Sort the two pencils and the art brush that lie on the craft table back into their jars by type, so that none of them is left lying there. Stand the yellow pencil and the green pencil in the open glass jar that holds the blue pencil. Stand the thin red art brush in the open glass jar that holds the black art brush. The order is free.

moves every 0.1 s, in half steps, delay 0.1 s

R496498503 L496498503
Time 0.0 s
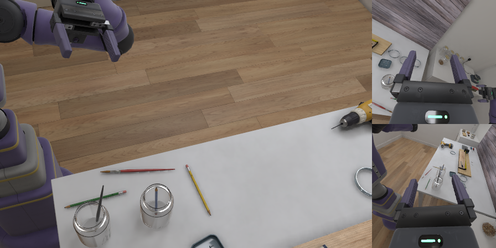C554 R387629307584514552554469422068e321646326 L474596346537513408418459461068e473639409

R496502503 L496504503
R498514502e507516497 L498514502e500514498
R498528502e509534496 L498526500e502526500
R498538502e507544497 L498538500e502538498
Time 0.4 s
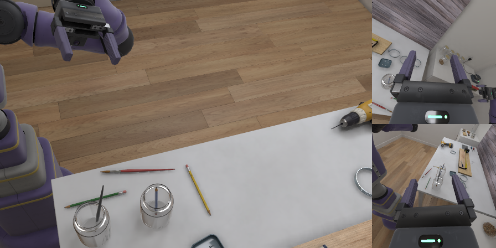C554 R387631307584514552554469422068e321648326 L474598346537513408418459461068e473641409

R496548501e506550497 L496548501e500552492
R496552501e506552497 L496550503e500554490
R496548503e506550497 L498546502e501550494
R497540505e505546495 L498542502e501542496
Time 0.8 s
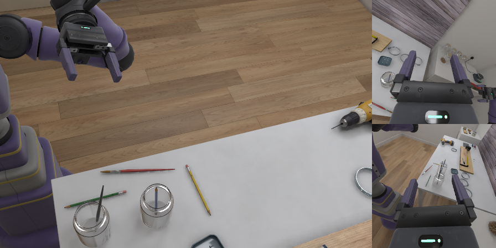C554 R387641307584514552554469422068e321659325 L474608346537513408418459461068e473652408

R498542502e505546495 L496542503e501542496
R498542502e505544495 L496540503e501542496
R496536503e503540495 L496536503e502536498
R496536503e503540495 L496536503e501536496
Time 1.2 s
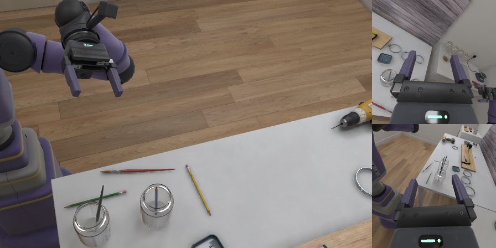C554 R388651307584514552554469422068e321669325 L474618346537513408418459461068e473661407

R496536503e505542495 L498536502e503536495
R498538502e505544495 L498538502e503540495
R498538502e505544495 L496540503e503540495
R496532503e505542493 L497532505e504534497
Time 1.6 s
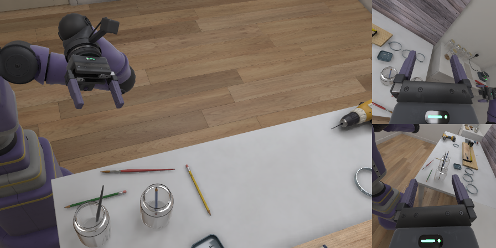C554 R388659307584514552554469422068e321679324 L474626346537513408418459461068e474670406

R497520505e505534493 L497518505e505518503
R497506505e505516495
hold
L496500503
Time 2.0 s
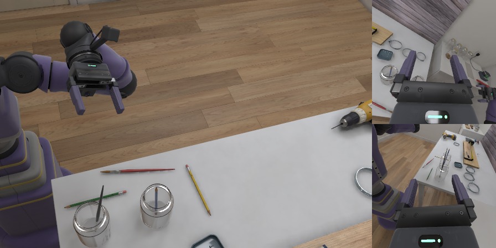C554 R387664307584514552554469422068e321686323 L474631346537513408418459461068e475674406

hold
hold
L498516502500504508500
L501534504500508520500
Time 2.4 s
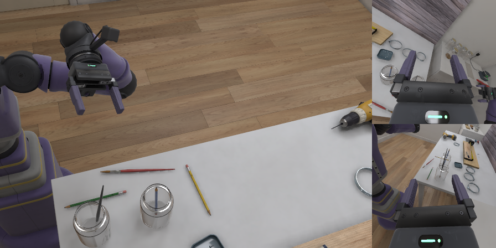C554 R387664307584514552554469422068e322686323 L474631346537513408418459461068e474675406

L503548506499512529500
L505556505502514532500
L503558506505514536500
L503558506507514535500e480544504
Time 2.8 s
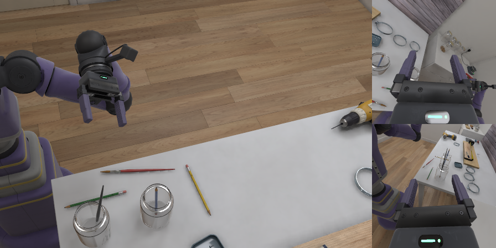C554 R387664307584514552554469422068e322686323 L475641347526519405424443468068e472686400

L503558506509512535500e483538516
L503558507511510535500e484530523
L503560506513510536500e483528526
L503558506513510536495e483522528
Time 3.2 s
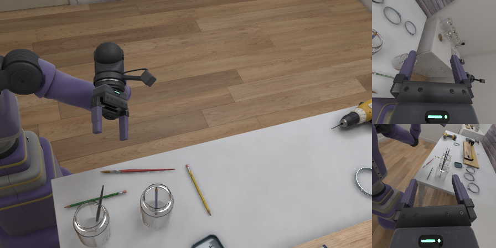C554 R387664307584514552554469422068e321686323 L476656348508531405442424471068e467695403

L503558507515510534500e486520521
L502558508517508533491e489516518
L501558506519508533500e490510524
L503556507520506531495e493502530
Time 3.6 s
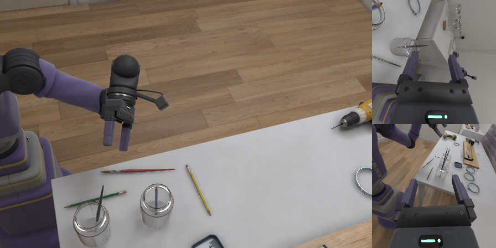C554 R387664307584514552554469422068e322686323 L477669349492541409462415465059e464700408

L503556507520506531500e494500523
L503556507522506530496e497500515
L503556507524504530500e500492522
L502556508524502530495e502488522
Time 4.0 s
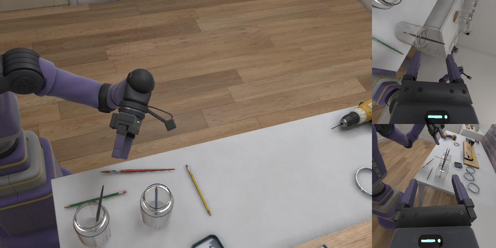C554 R387664307584514552554469422068e321686323 L479682350476551417481414453050e462700413

L502554508526502528500
L502554508528502527496
L501554506527500525500e512480512
L501552506529498525495e515474513
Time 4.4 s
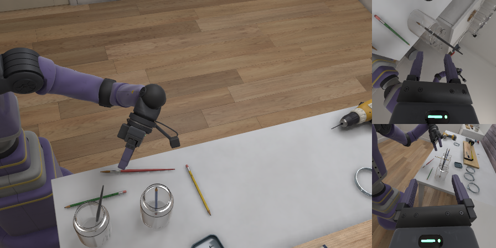C554 R387664307584514552554469422068e321686323 L479693351464558427496421439041e463699416

L502550508531498523500
L502550508531498523495
L501548506532498520500
L499546506532496518495
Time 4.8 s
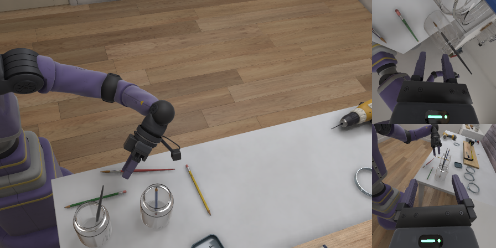C554 R387664307584514552554469422068e321686323 L480707352452566443512440421031e465694417

L497544507534494516500
L497542507535494514500
L497538507535494512500
L495536505536494509500
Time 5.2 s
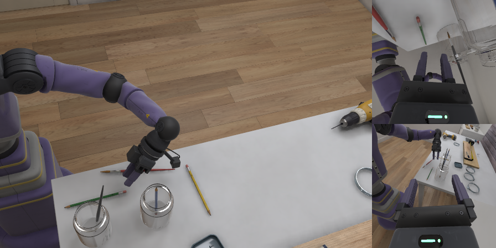C554 R387664307584514552554469422068e321686323 L481716353445572457520462410026e468690414

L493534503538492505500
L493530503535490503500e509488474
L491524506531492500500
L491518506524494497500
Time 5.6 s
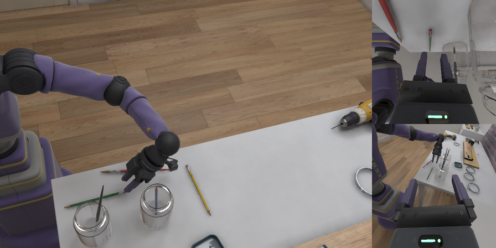C554 R387664307584514552554469422068e321686323 L480724354443579476528492404026e470687409

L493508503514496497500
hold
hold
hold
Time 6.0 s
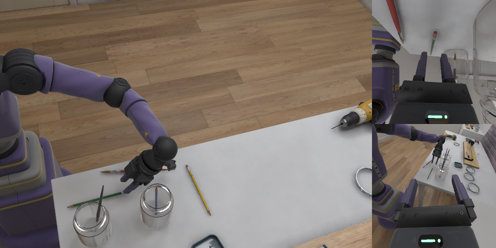C554 R387664307584514552554469422068e321686323 L479726354444581482530500405026e471687407

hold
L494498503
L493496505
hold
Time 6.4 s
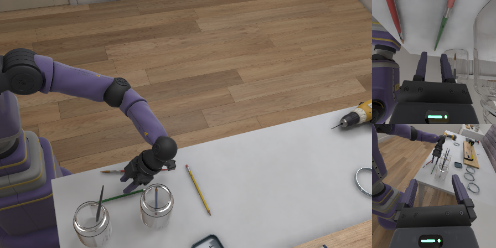C554 R387664307584514552554469422068e321686323 L479726354444581482530500405026e471687407

hold
hold
L498498498491498498500
L501496496480496494500
L503494493473494489500
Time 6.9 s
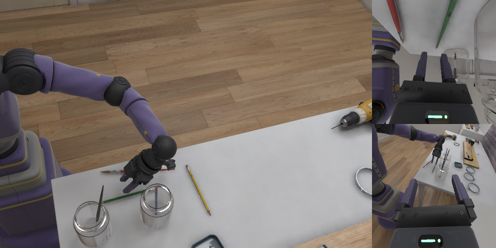C554 R387664307584514552554469422068e321686323 L479726354445581480531497405026e471687409

L505496493470492483500
L505496493469490477500e483518538
L505496493472490473500
L505498493476492470500
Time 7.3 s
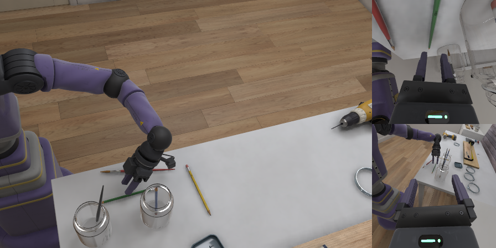C554 R387664307584514553554469422068e321686323 L480726352454581463534477409026e468688417

L503500493480492469500
L501498494483492467500
L499500496489492463500
L499502496493492463500
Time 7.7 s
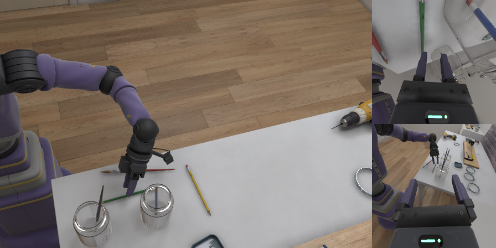C554 R387664307584514553554469422068e322686323 L482726350476581446532454417026e463693424

L497502496497492464500
L494502499501492463500
L492502500505492462500
L488502500509492464500
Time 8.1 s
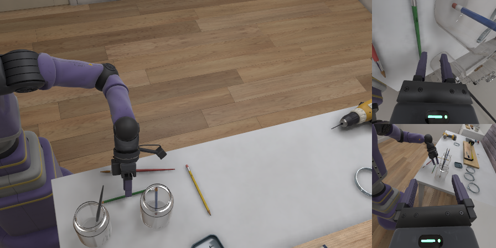C554 R387664307584514553554469422068e322686323 L481726349507582443520443420026e459695429

L484502499512492465500
L482500499516492466500
L480500500518492468500
L476500501521492470500
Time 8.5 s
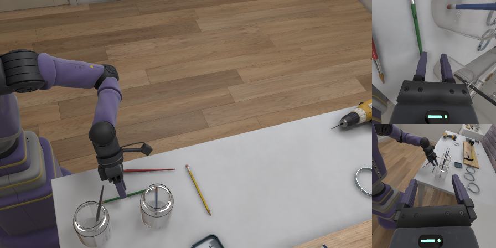C554 R387664307584514552554469422068e322686323 L478727348532582452510446416026e460695427

L471498499525492473500
L467496500528490474500
L467494500528492476500e507520421
L471496497523494483500e505514430
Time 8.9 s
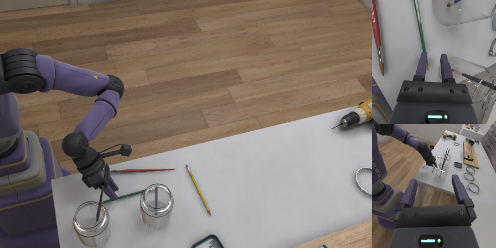C554 R387664307584514552554469422068e322686323 L473727348553579470506461408026e464696416

L475498499520494488500e505506440
L473498495519496492500e514484436
L475496495517498493500e527450430
L482496499517496493500e531428429
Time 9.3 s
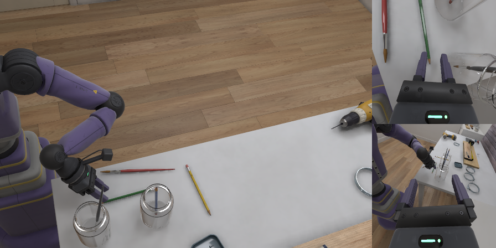C554 R387664307584514552554469422068e321686323 L467726347562577485507475403026e466696401

L486498503517494495500e524428432
L489500504518494497500e510440437
L488498502518494497500e499452441
L490500502518494497500e492466449
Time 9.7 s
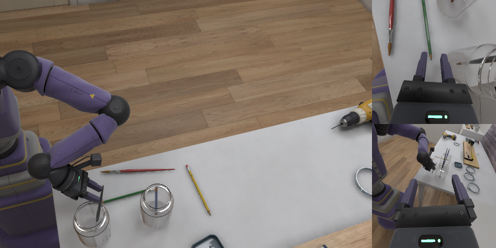C554 R387664307584514552554469422068e321686323 L464726346567574497509487401026e471682387

L492502502520494498500e490478457
L496502503514496499500e493490475
hold
hold
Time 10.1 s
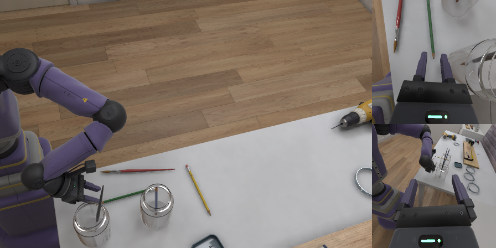C554 R387664307584514552554469422068e321686323 L462726346568572508513499401026e470677379

hold
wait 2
L500498500
hold
hold
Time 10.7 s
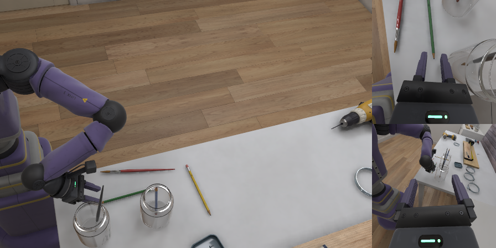C554 R387664307584514552554469422068e321686323 L463726346568573509513500401026e470677379

hold
L511520504
L523540506
L523540506
L515530505
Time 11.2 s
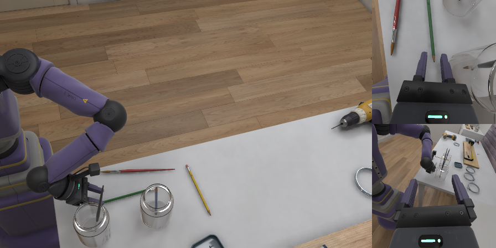C554 R387664307584514552554469422068e321686323 L465731347568572509513500401026e470678380

L509520504
L507514503
hold
L500500502
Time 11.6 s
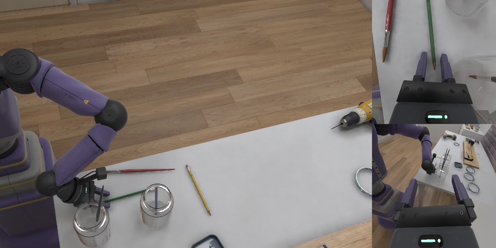C554 R387664307584514552554469422068e321686323 L468736347568572509513500401026e470680381

L500500502500500500474
hold
hold
hold
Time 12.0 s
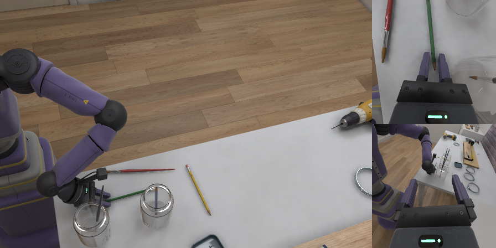C554 R387664307584514552554469422068e321686323 L468736347568572509513500401011e470680381

hold
hold
L501492506496500501500
L506482509490498500500
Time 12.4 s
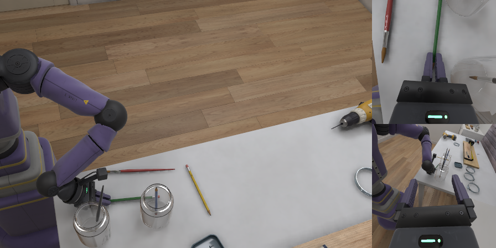C554 R387664307584514552554469422068e321686323 L468736347568572509513500401005e470680381

L518468519480496502500
L528458527472494503500
L536452528466490504500
L543450524465490507500
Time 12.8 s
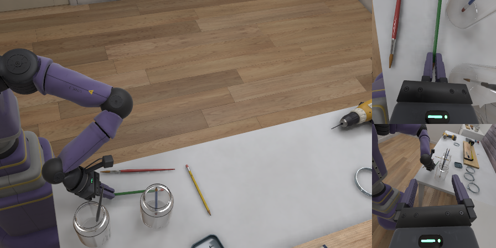C554 R387664307584514553554469422068e321686323 L472730351567574500516486402005e474675391

L544446518465490509500
L543442512465490509500
L540440509467490508500
L540440505467488508500
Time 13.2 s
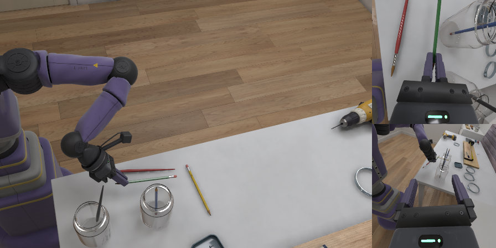C554 R387664307584514553554469422068e321686323 L482719354562577485525462411005e475667411

L539440501465488511500
L536438497466490513500
L534436496468490514500
L531438494468490514500e490504524
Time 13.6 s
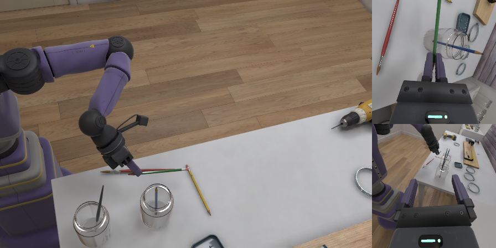C554 R387664307584514553554469422068e322686323 L490706355557576470536444426005e471663424

L529440492468490516500
L527440493469490518500
L523442492469490520500
L520446490472492522500
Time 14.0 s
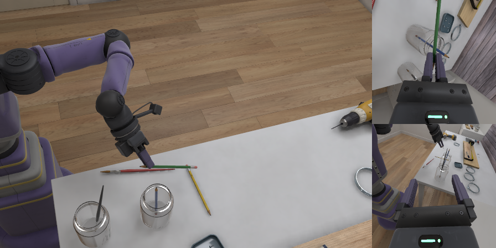C554 R387664307584514553554469422068e322686323 L497692353550575456550434444005e469664429

L519448490472492524500
L517450491474492525500
L515452491476492525500
L513456491477492527500
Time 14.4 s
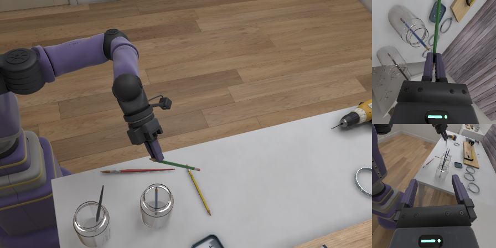C554 R387664307584514552554469422068e322686323 L502682351541573445563434460005e469664429

L509460492477492529500
L507462493479494530500
L505466493482494532500
L503472493484494534500
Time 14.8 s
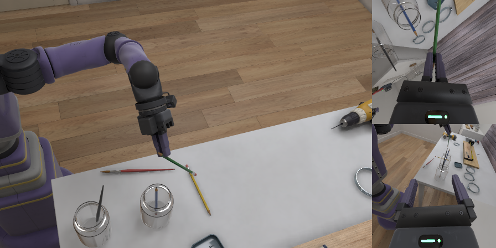C554 R387664307584514552554469422068e321686323 L505673349529570434579444474005e470663426

L501476494486494533500
L499480496488494533500
L497484496490494534500
L498488498493496536500
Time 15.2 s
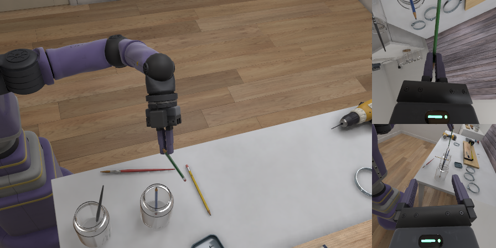C554 R387664307584514552554469422068e321686323 L506667347512567427593466484005e472663422

L496494499497496535500
L494500499499496535500
L492502502499496529500
L492502502499498518500
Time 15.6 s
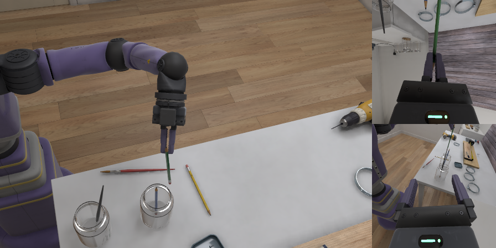C554 R387664307584514552554469422068e321686323 L506666346496565424599493488005e473662418

L494500501500500508500
L496500501500500502500
hold
L498498502
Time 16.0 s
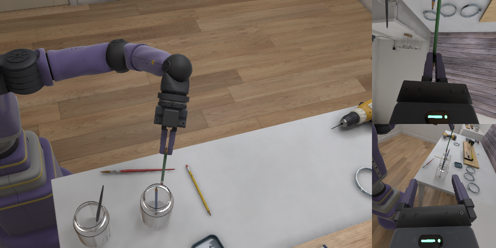C554 R387664307584514552554469422068e321686323 L505667346491565424599501489005e473662417

hold
hold
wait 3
L494498503
hold
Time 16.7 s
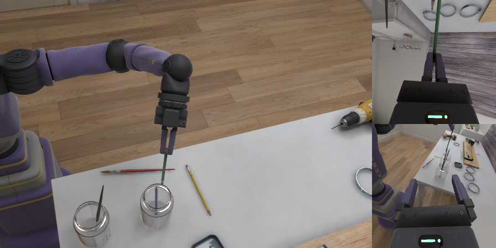C554 R387664307584514552554469422068e321686323 L505667346491565424599501489005e473661417

hold
hold
L495528497494500503500
L493558495491500504500
L496574499492500502500
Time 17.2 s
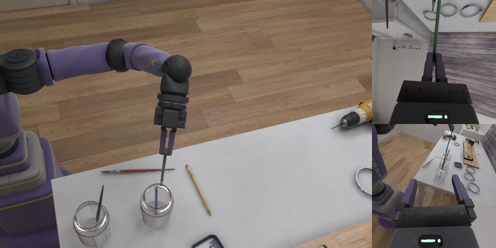C554 R387664307584514552554469422068e321686323 L505667346491564424599501489005e473662419

Re506498497 L496580501494500501500e493514518
L496584501
L496580501498500500500
L496564503
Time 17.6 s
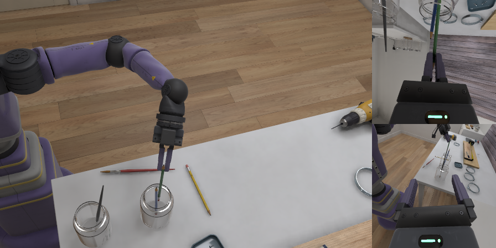C554 R387664307584514552554469422068e321686323 L504687345489559420599503489005e471665424

L496548503
L496534503500500500500
L498522502498500500515
L498510502
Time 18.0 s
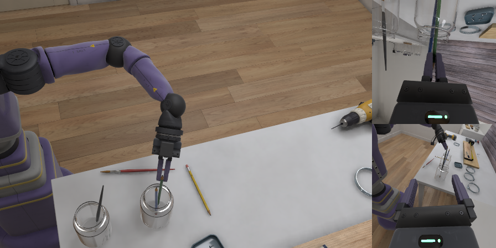C554 R387664307584514552554469422068e321686323 L504699345489559420599503489005e471665425

hold
L496498501
hold
hold
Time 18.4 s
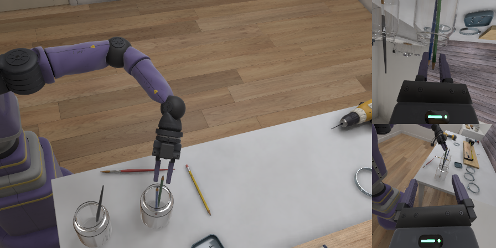C554 R387664307584514552554469422068e321686323 L504700345489558420599503489020e471665424

hold
hold
hold
hold
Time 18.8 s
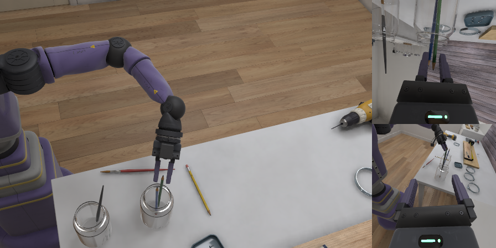C554 R387664307584514552554469422068e321686323 L504700345489558420599503489020e471665424

L500498522504494499500
L507502548508488498500
L517520566512480498500
L526542574516474499503e484500532
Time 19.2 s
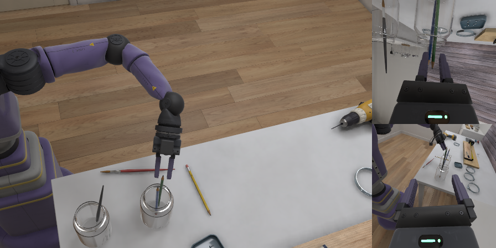C554 R387664307584514553554469422068e321686323 L505701350493561421600503494020e469665428

L535554575520472498500e490506520
L542558569520472498505
L549560566518470501500
L551560564521470502500
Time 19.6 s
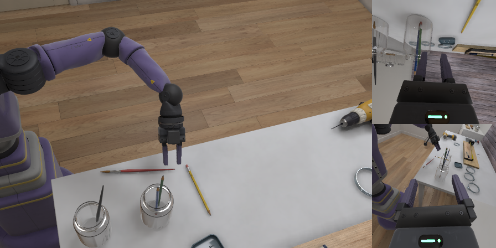C554 R387664307584514552554469422068e322686323 L512710364507569428599502512025e466666434

L548558550521470502500
L541552535519472502500
L524530518511484502500
L507508505504494499500
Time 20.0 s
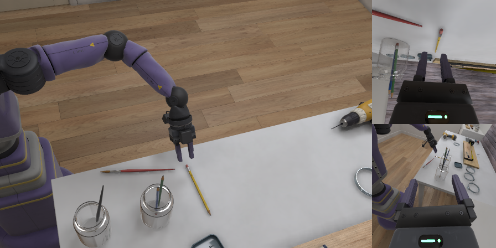C554 R387664307584514552554469422068e322686323 L524725377521580444593501536025e468666430

L498498502
hold
L498502498
L502520487
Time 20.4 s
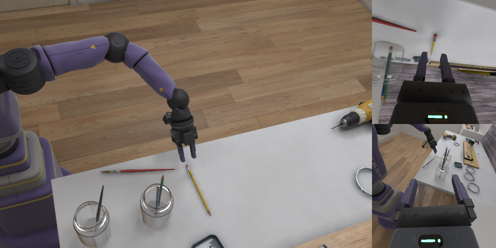C554 R387664307584514552554469422068e321686323 L525726377523581446592500538025e469665429

L506536480
L506536480500500500500
L505528485
L502518491
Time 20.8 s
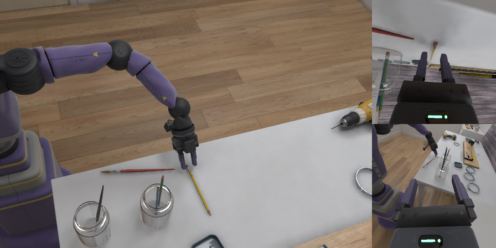C554 R387664307584514552554469422068e322686323 L526732374522581446592500538025e472667423

L499512496
L500506498
hold
hold
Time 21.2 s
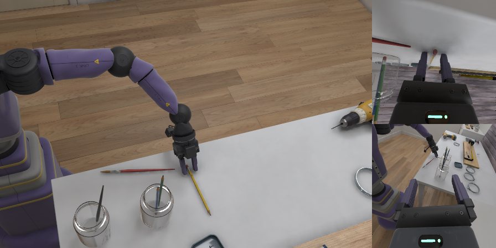C554 R387664307584514552554469422068e321686323 L527737372523581446592500538025e473668418

L496498501500500500475
hold
hold
hold
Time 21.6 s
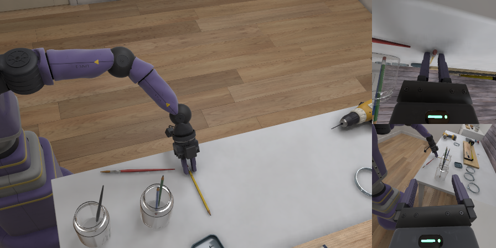C554 R387664307584514552554469422068e321686323 L527737372523581446592500538016e473668418

hold
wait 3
L496478499500502498500
L493452497502504498500
L489424496503508493500
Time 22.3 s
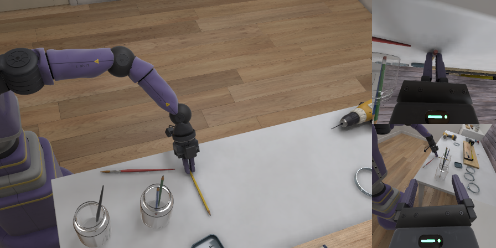C554 R388664307584514552554469422068e322686323 L527735372523581446593499538006e473668419

L485402495505512485500
L478392492508518480500
L475394488512522477500
L473406487514522475500
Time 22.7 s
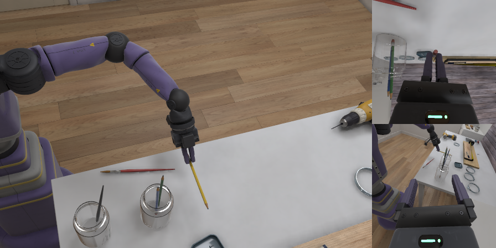C554 R387664307584514553554469422068e321686323 L524716370526581448595489529006e469664429

L471418485513524473500
L469426486511524473500e494494509
L469434488514524475500e498498502
L469440488515524475500e502498498
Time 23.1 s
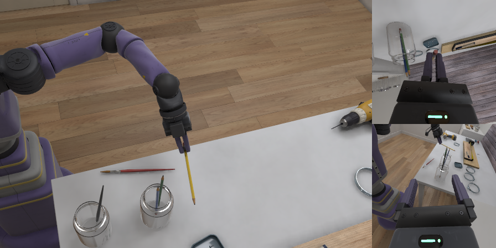C554 R387664307584514553554469422068e322686323 L519697367533581451594468510006e466660433

L469446488515524475500
L469452488515524475500
L471456489515524475500
L471460489516524477500
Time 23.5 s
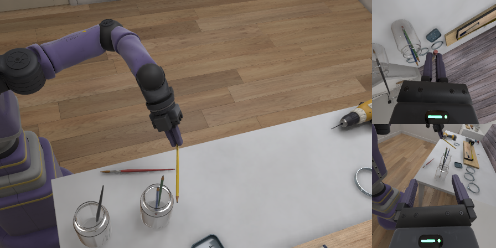C554 R387664307584514553554469422068e322686323 L513687365540580454587452492006e466659434

L473462489516522477500
L474466491517520474500
L474468491517520474500
L476470490520520476500
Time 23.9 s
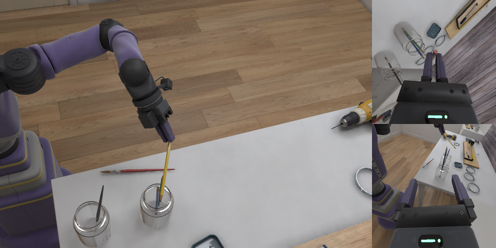C554 R387664307584514552554469422068e322686323 L507677362548577458572438468006e466659433

L478474492520520476500
L478478490520520476500
L478478490522518475500
L480480492522518475500
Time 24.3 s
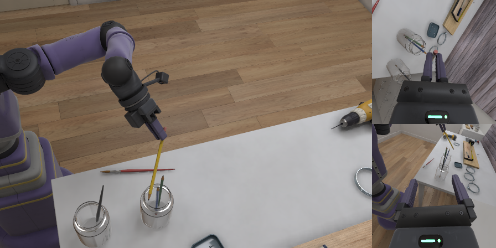C554 R387664307584514552554469422068e322686323 L503672360555574461555433451006e468658430

L482482491524518477500
L484486491524516477500
L484488489524516477500
L486488489526516479500
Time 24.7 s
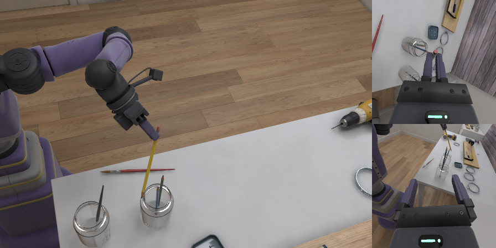C554 R387664307584514552554469422068e322686323 L499668357564569467533436430006e471658425

L488490488526514479500
L487492486526514479500
L489492486529514480500
L493494485531512482500
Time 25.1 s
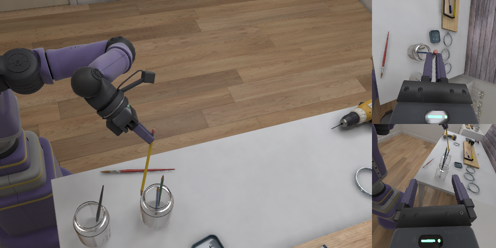C554 R387664307584514552554469422068e322686323 L496666354571564472514448416006e473660417

L495496485531512482500
Re504500499 L497498482529512482500e506504458
Re504500499 L496500480532512484500e503488465
Re502498500 L500500478532512486500e502480467
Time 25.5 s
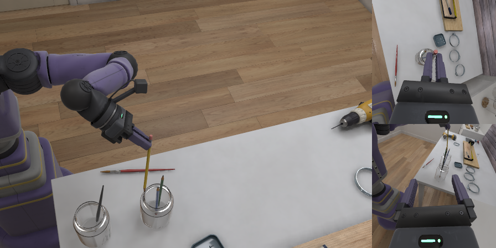C554 R387664307584514552554469422068e321686323 L496665350578560480500469405006e475662407

L504500479530510486500e498482466
Re504496497 L505502483524508489500e499486472
L502502487517506495500e498490478
L499500494509502496500
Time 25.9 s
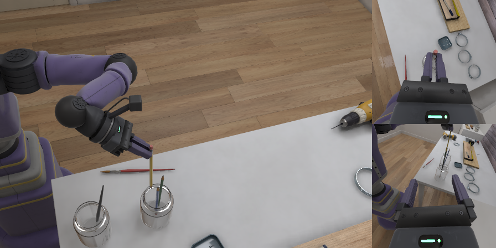C554 R387664307584514552554469422068e321686323 L497666345582556488491492401006e475659401

hold
L498498502500500500500
hold
L498504502
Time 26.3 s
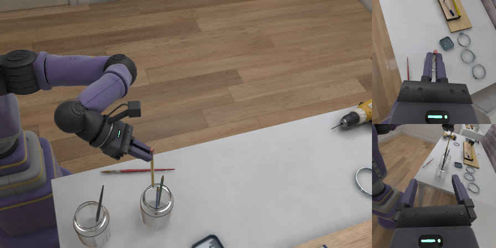C554 R387664307584514552554469422068e321686323 L497666344583555489490496401006e475658400

L496530501
L496556501498500498500
L498574500
L498582500496500499500
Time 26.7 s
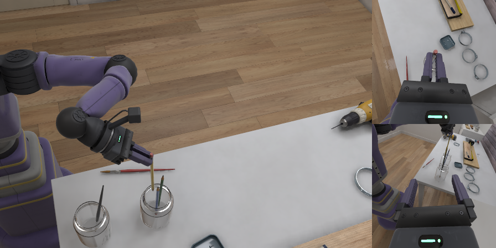C554 R387664307584514552554469422068e321686323 L497673344583554489490495401006e475660401

L498584502
L498580502498502498500
L498566500
L496550501
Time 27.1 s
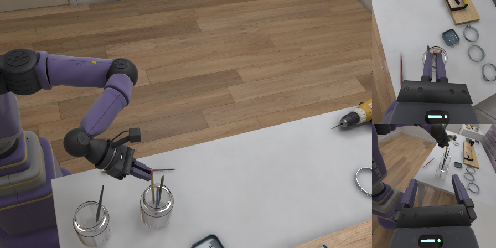C554 R387664307584514552554469422068e321686323 L498689344584553488490493401006e476665403

L496534501
L496522503498500500513
L496510503
L498502502
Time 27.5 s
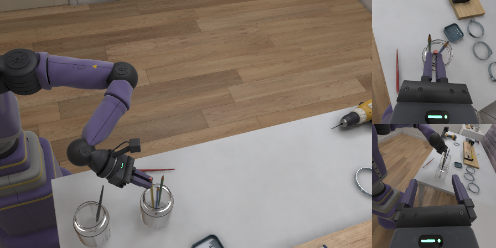C554 R387664307584514552554469422068e321686323 L497700344584553487489493401006e475667403

hold
hold
hold
L485492505500498502500
L470490512503496506500
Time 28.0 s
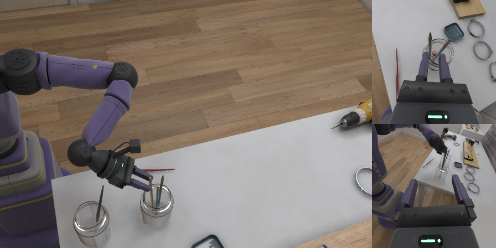C554 R387664307584514552554469422068e321686323 L497701344584553487489492401019e475667403

L458508526505492515500
L454534537507488527503
L457550543508484533500
L462558546509482535505
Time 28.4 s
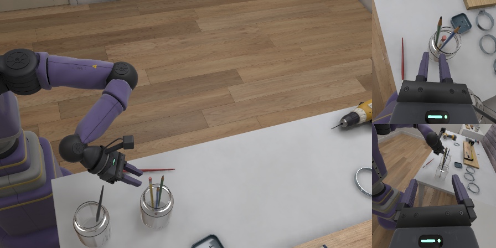C554 R387664307584514553554469422068e321686323 L490703349578563493495495400019e475667403

L461562552507484535500
L458562557505484536500
L452560568503486528500
L451556573501492518500
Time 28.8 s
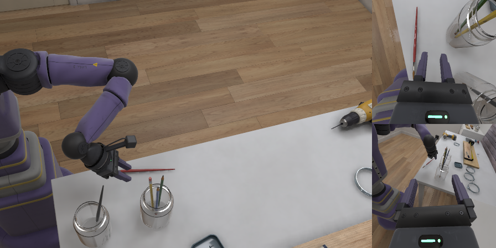C554 R387664307584514553554469422068e321686323 L482715358562578504507499400024e475668408

L466540555500500502500
L486522531500506488500
L496510513500504488500
hold
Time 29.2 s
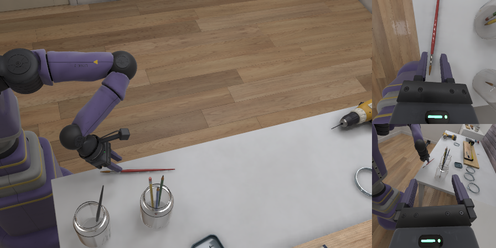C554 R387664307584514553554469422068e321686323 L475726370556583506510500401024e474668414

hold
hold
L509518502500502500500
L519538504
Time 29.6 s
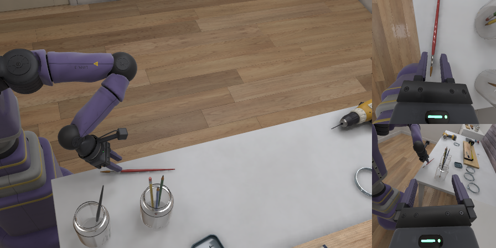C554 R387664307584514552554469422068e321686323 L474726371559581505509500400024e474668413

L519538504
L515528501
L511518502
L507512503
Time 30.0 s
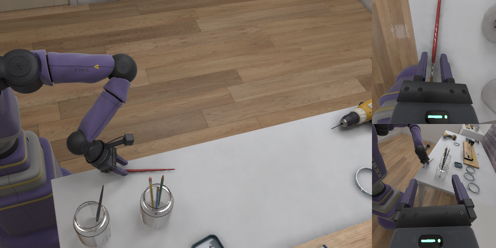C554 R387664307584514552554469422068e321686323 L479734371559581505509500400024e474670413

L502506502500500500500
hold
hold
L498498502500500500475
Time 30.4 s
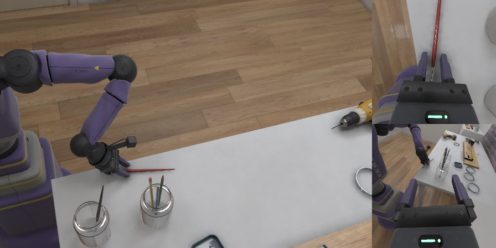C554 R387664307584514552554469422068e321686323 L480736371559581505508500400024e474670412

hold
hold
hold
hold
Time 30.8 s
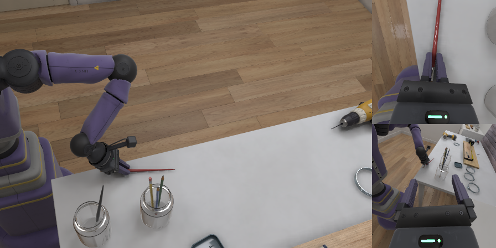C554 R387664307584514552554469422068e321686323 L480736372558581505508500400008e474670413

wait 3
L511476494488498500500
L524454487478496500500
L529444482469494500500
L533444479464492503500
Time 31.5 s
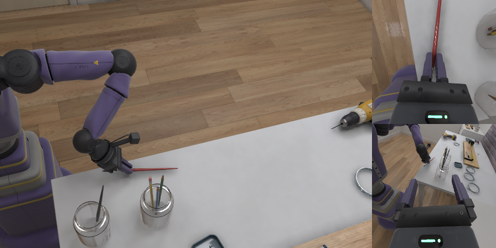C554 R387664307584514553554469422068e321686323 L483732370558581499510492401007e473667417

L529444480462492505500e483488548
L523444481463492507500e482494544
L515444483463492509500e481494540
L510444486464494513500e480496534
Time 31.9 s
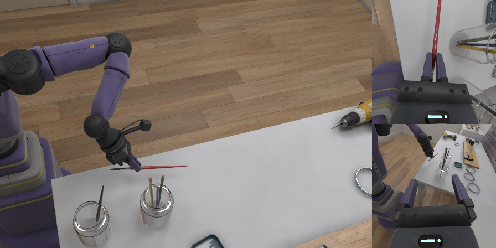C554 R387664307584514553554469422068e321686323 L489719365555581481517466407007e469663428

L502444487464494515500
L498444488467494517500
L494444489467494521500
L490444490470494522500
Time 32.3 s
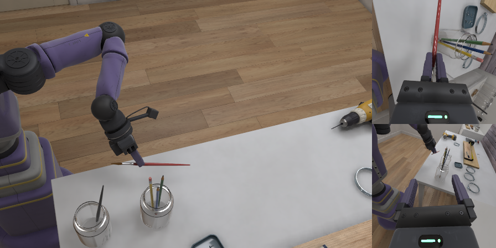C554 R387664307584514553554469422068e321686323 L491707362548579462527445421007e464663436

L484446489470494524500
L480448490472496526500
L476448490475496527500
L472448491475496529500
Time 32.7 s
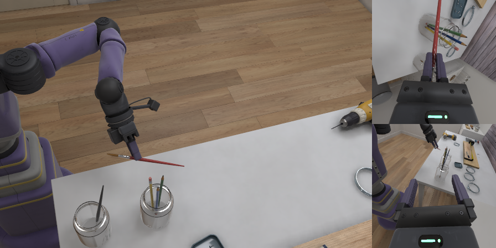C554 R387664307584514553554469422068e321686323 L488696360535576446541435436007e461663441

L469448490477498531500
L468450490480498532500e505512495
L463452489482498534500e510512488
L461454487484500536500
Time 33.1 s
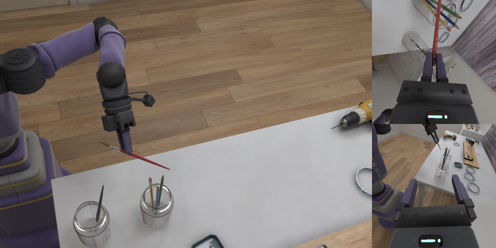C554 R387664307584514553554469422068e321686323 L482686358522573435556436447007e460665442

L459456486487500537500
L456458482489500537500
L455458478491502536500
L457462476493502538500
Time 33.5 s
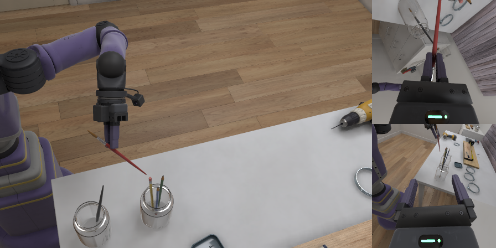C554 R387664307584514552554469422068e321686323 L474676354503568427572448454007e462666439

L456466472495502540500
L456470464497504539500
L458478451501504538500
L462486440503504536500
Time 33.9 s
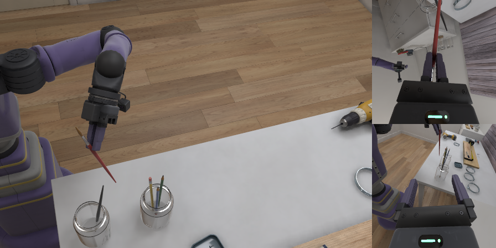C554 R387664307584514552554469422068e321686323 L465668348483563424584469455007e467664432

L472496438503504528500
L483504444504502520500
L492504467502500512500
hold
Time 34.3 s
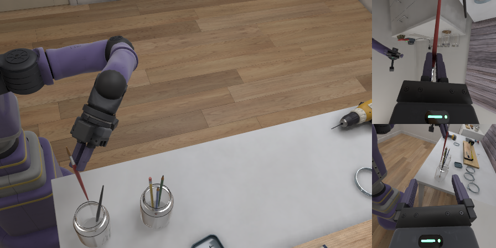C554 R387664307584514552554469422068e321686323 L458666333464559427587494452007e473662419

hold
hold
L500528500500500498500
L502560498497500496500
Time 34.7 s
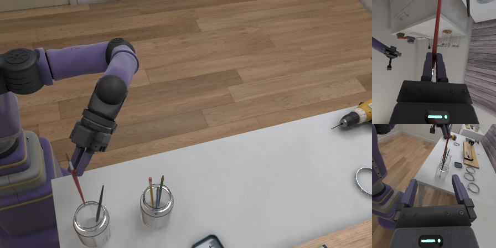C554 R387664307584514552554469422068e321686323 L458666332463558427588495452007e473662418

L502578500
L500582502
L498584502500500498500
L498580502497500496500
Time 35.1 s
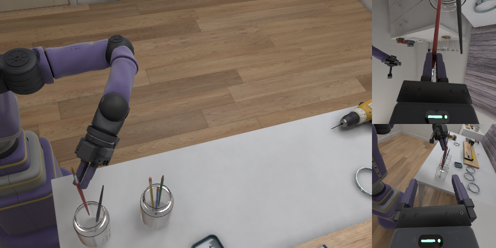C554 R387664307584514552554469422068e321686323 L458682331464557426587494452007e472663422

L500566502
L500548502
L498534500
L498524500500498498513
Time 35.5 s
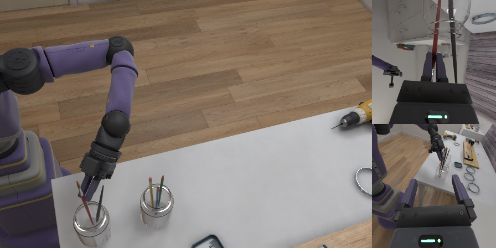C554 R387664307584514552554469422068e321686323 L459697331464557426587492452007e472663423

L498512502
L498502502500500500500
L498498502
hold
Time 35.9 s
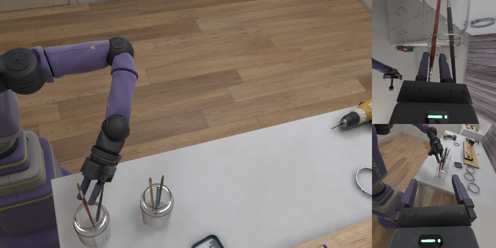C554 R387664307584514552554469422068e321686323 L459701331465557425588491453020e472664422

hold
Re504498497 L501490514500502498500e498508509
L502480532499504496500
L502468555496506491500
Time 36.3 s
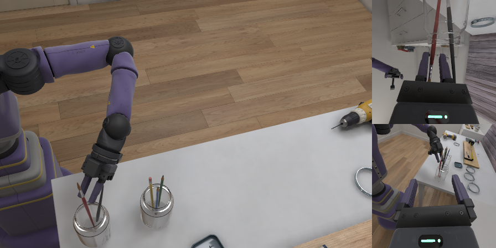C554 R387664307584514553554469422068e321686323 L459700333465557426587491452020e471664424

L503458571495510485508
L510444573492514481500
L519432568490516480527
L527422554490518480500
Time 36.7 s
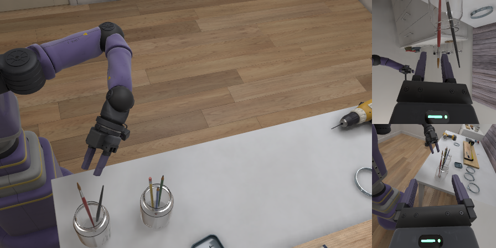C554 R387664307584514553554469422068e321686323 L461691346466558426582480447028e464664436

L530416539490518481524e500510500
L530418529491516483500
L529424523491512485503
L522440518494510489500
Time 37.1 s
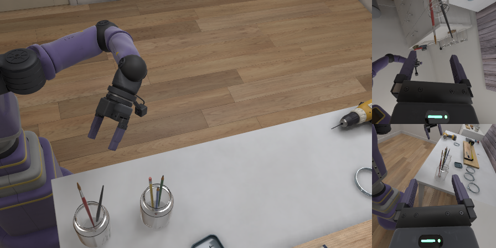C554 R388664307584514553554469422068e321686323 L469672356465557426570464439067e462665439

L512460512495506493500
L503478506497504496500
hold
L498498502
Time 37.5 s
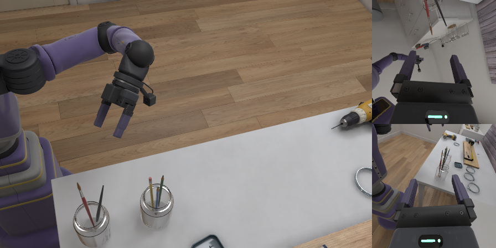C554 R387664307584514552554469422068e321686323 L471665358465557426566459437067e464664437

hold
hold
hold
hold
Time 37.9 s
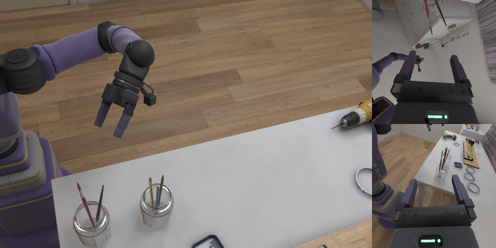C554 R387664307584514552554469422068e321686323 L472665358464557426566459437067e464664437

hold
hold
hold
hold
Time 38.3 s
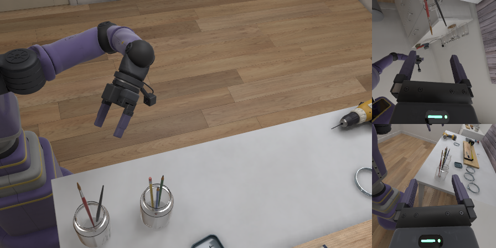C554 R387664307584514552554469422068e321686323 L472665358465557426566459437067e464664437

done
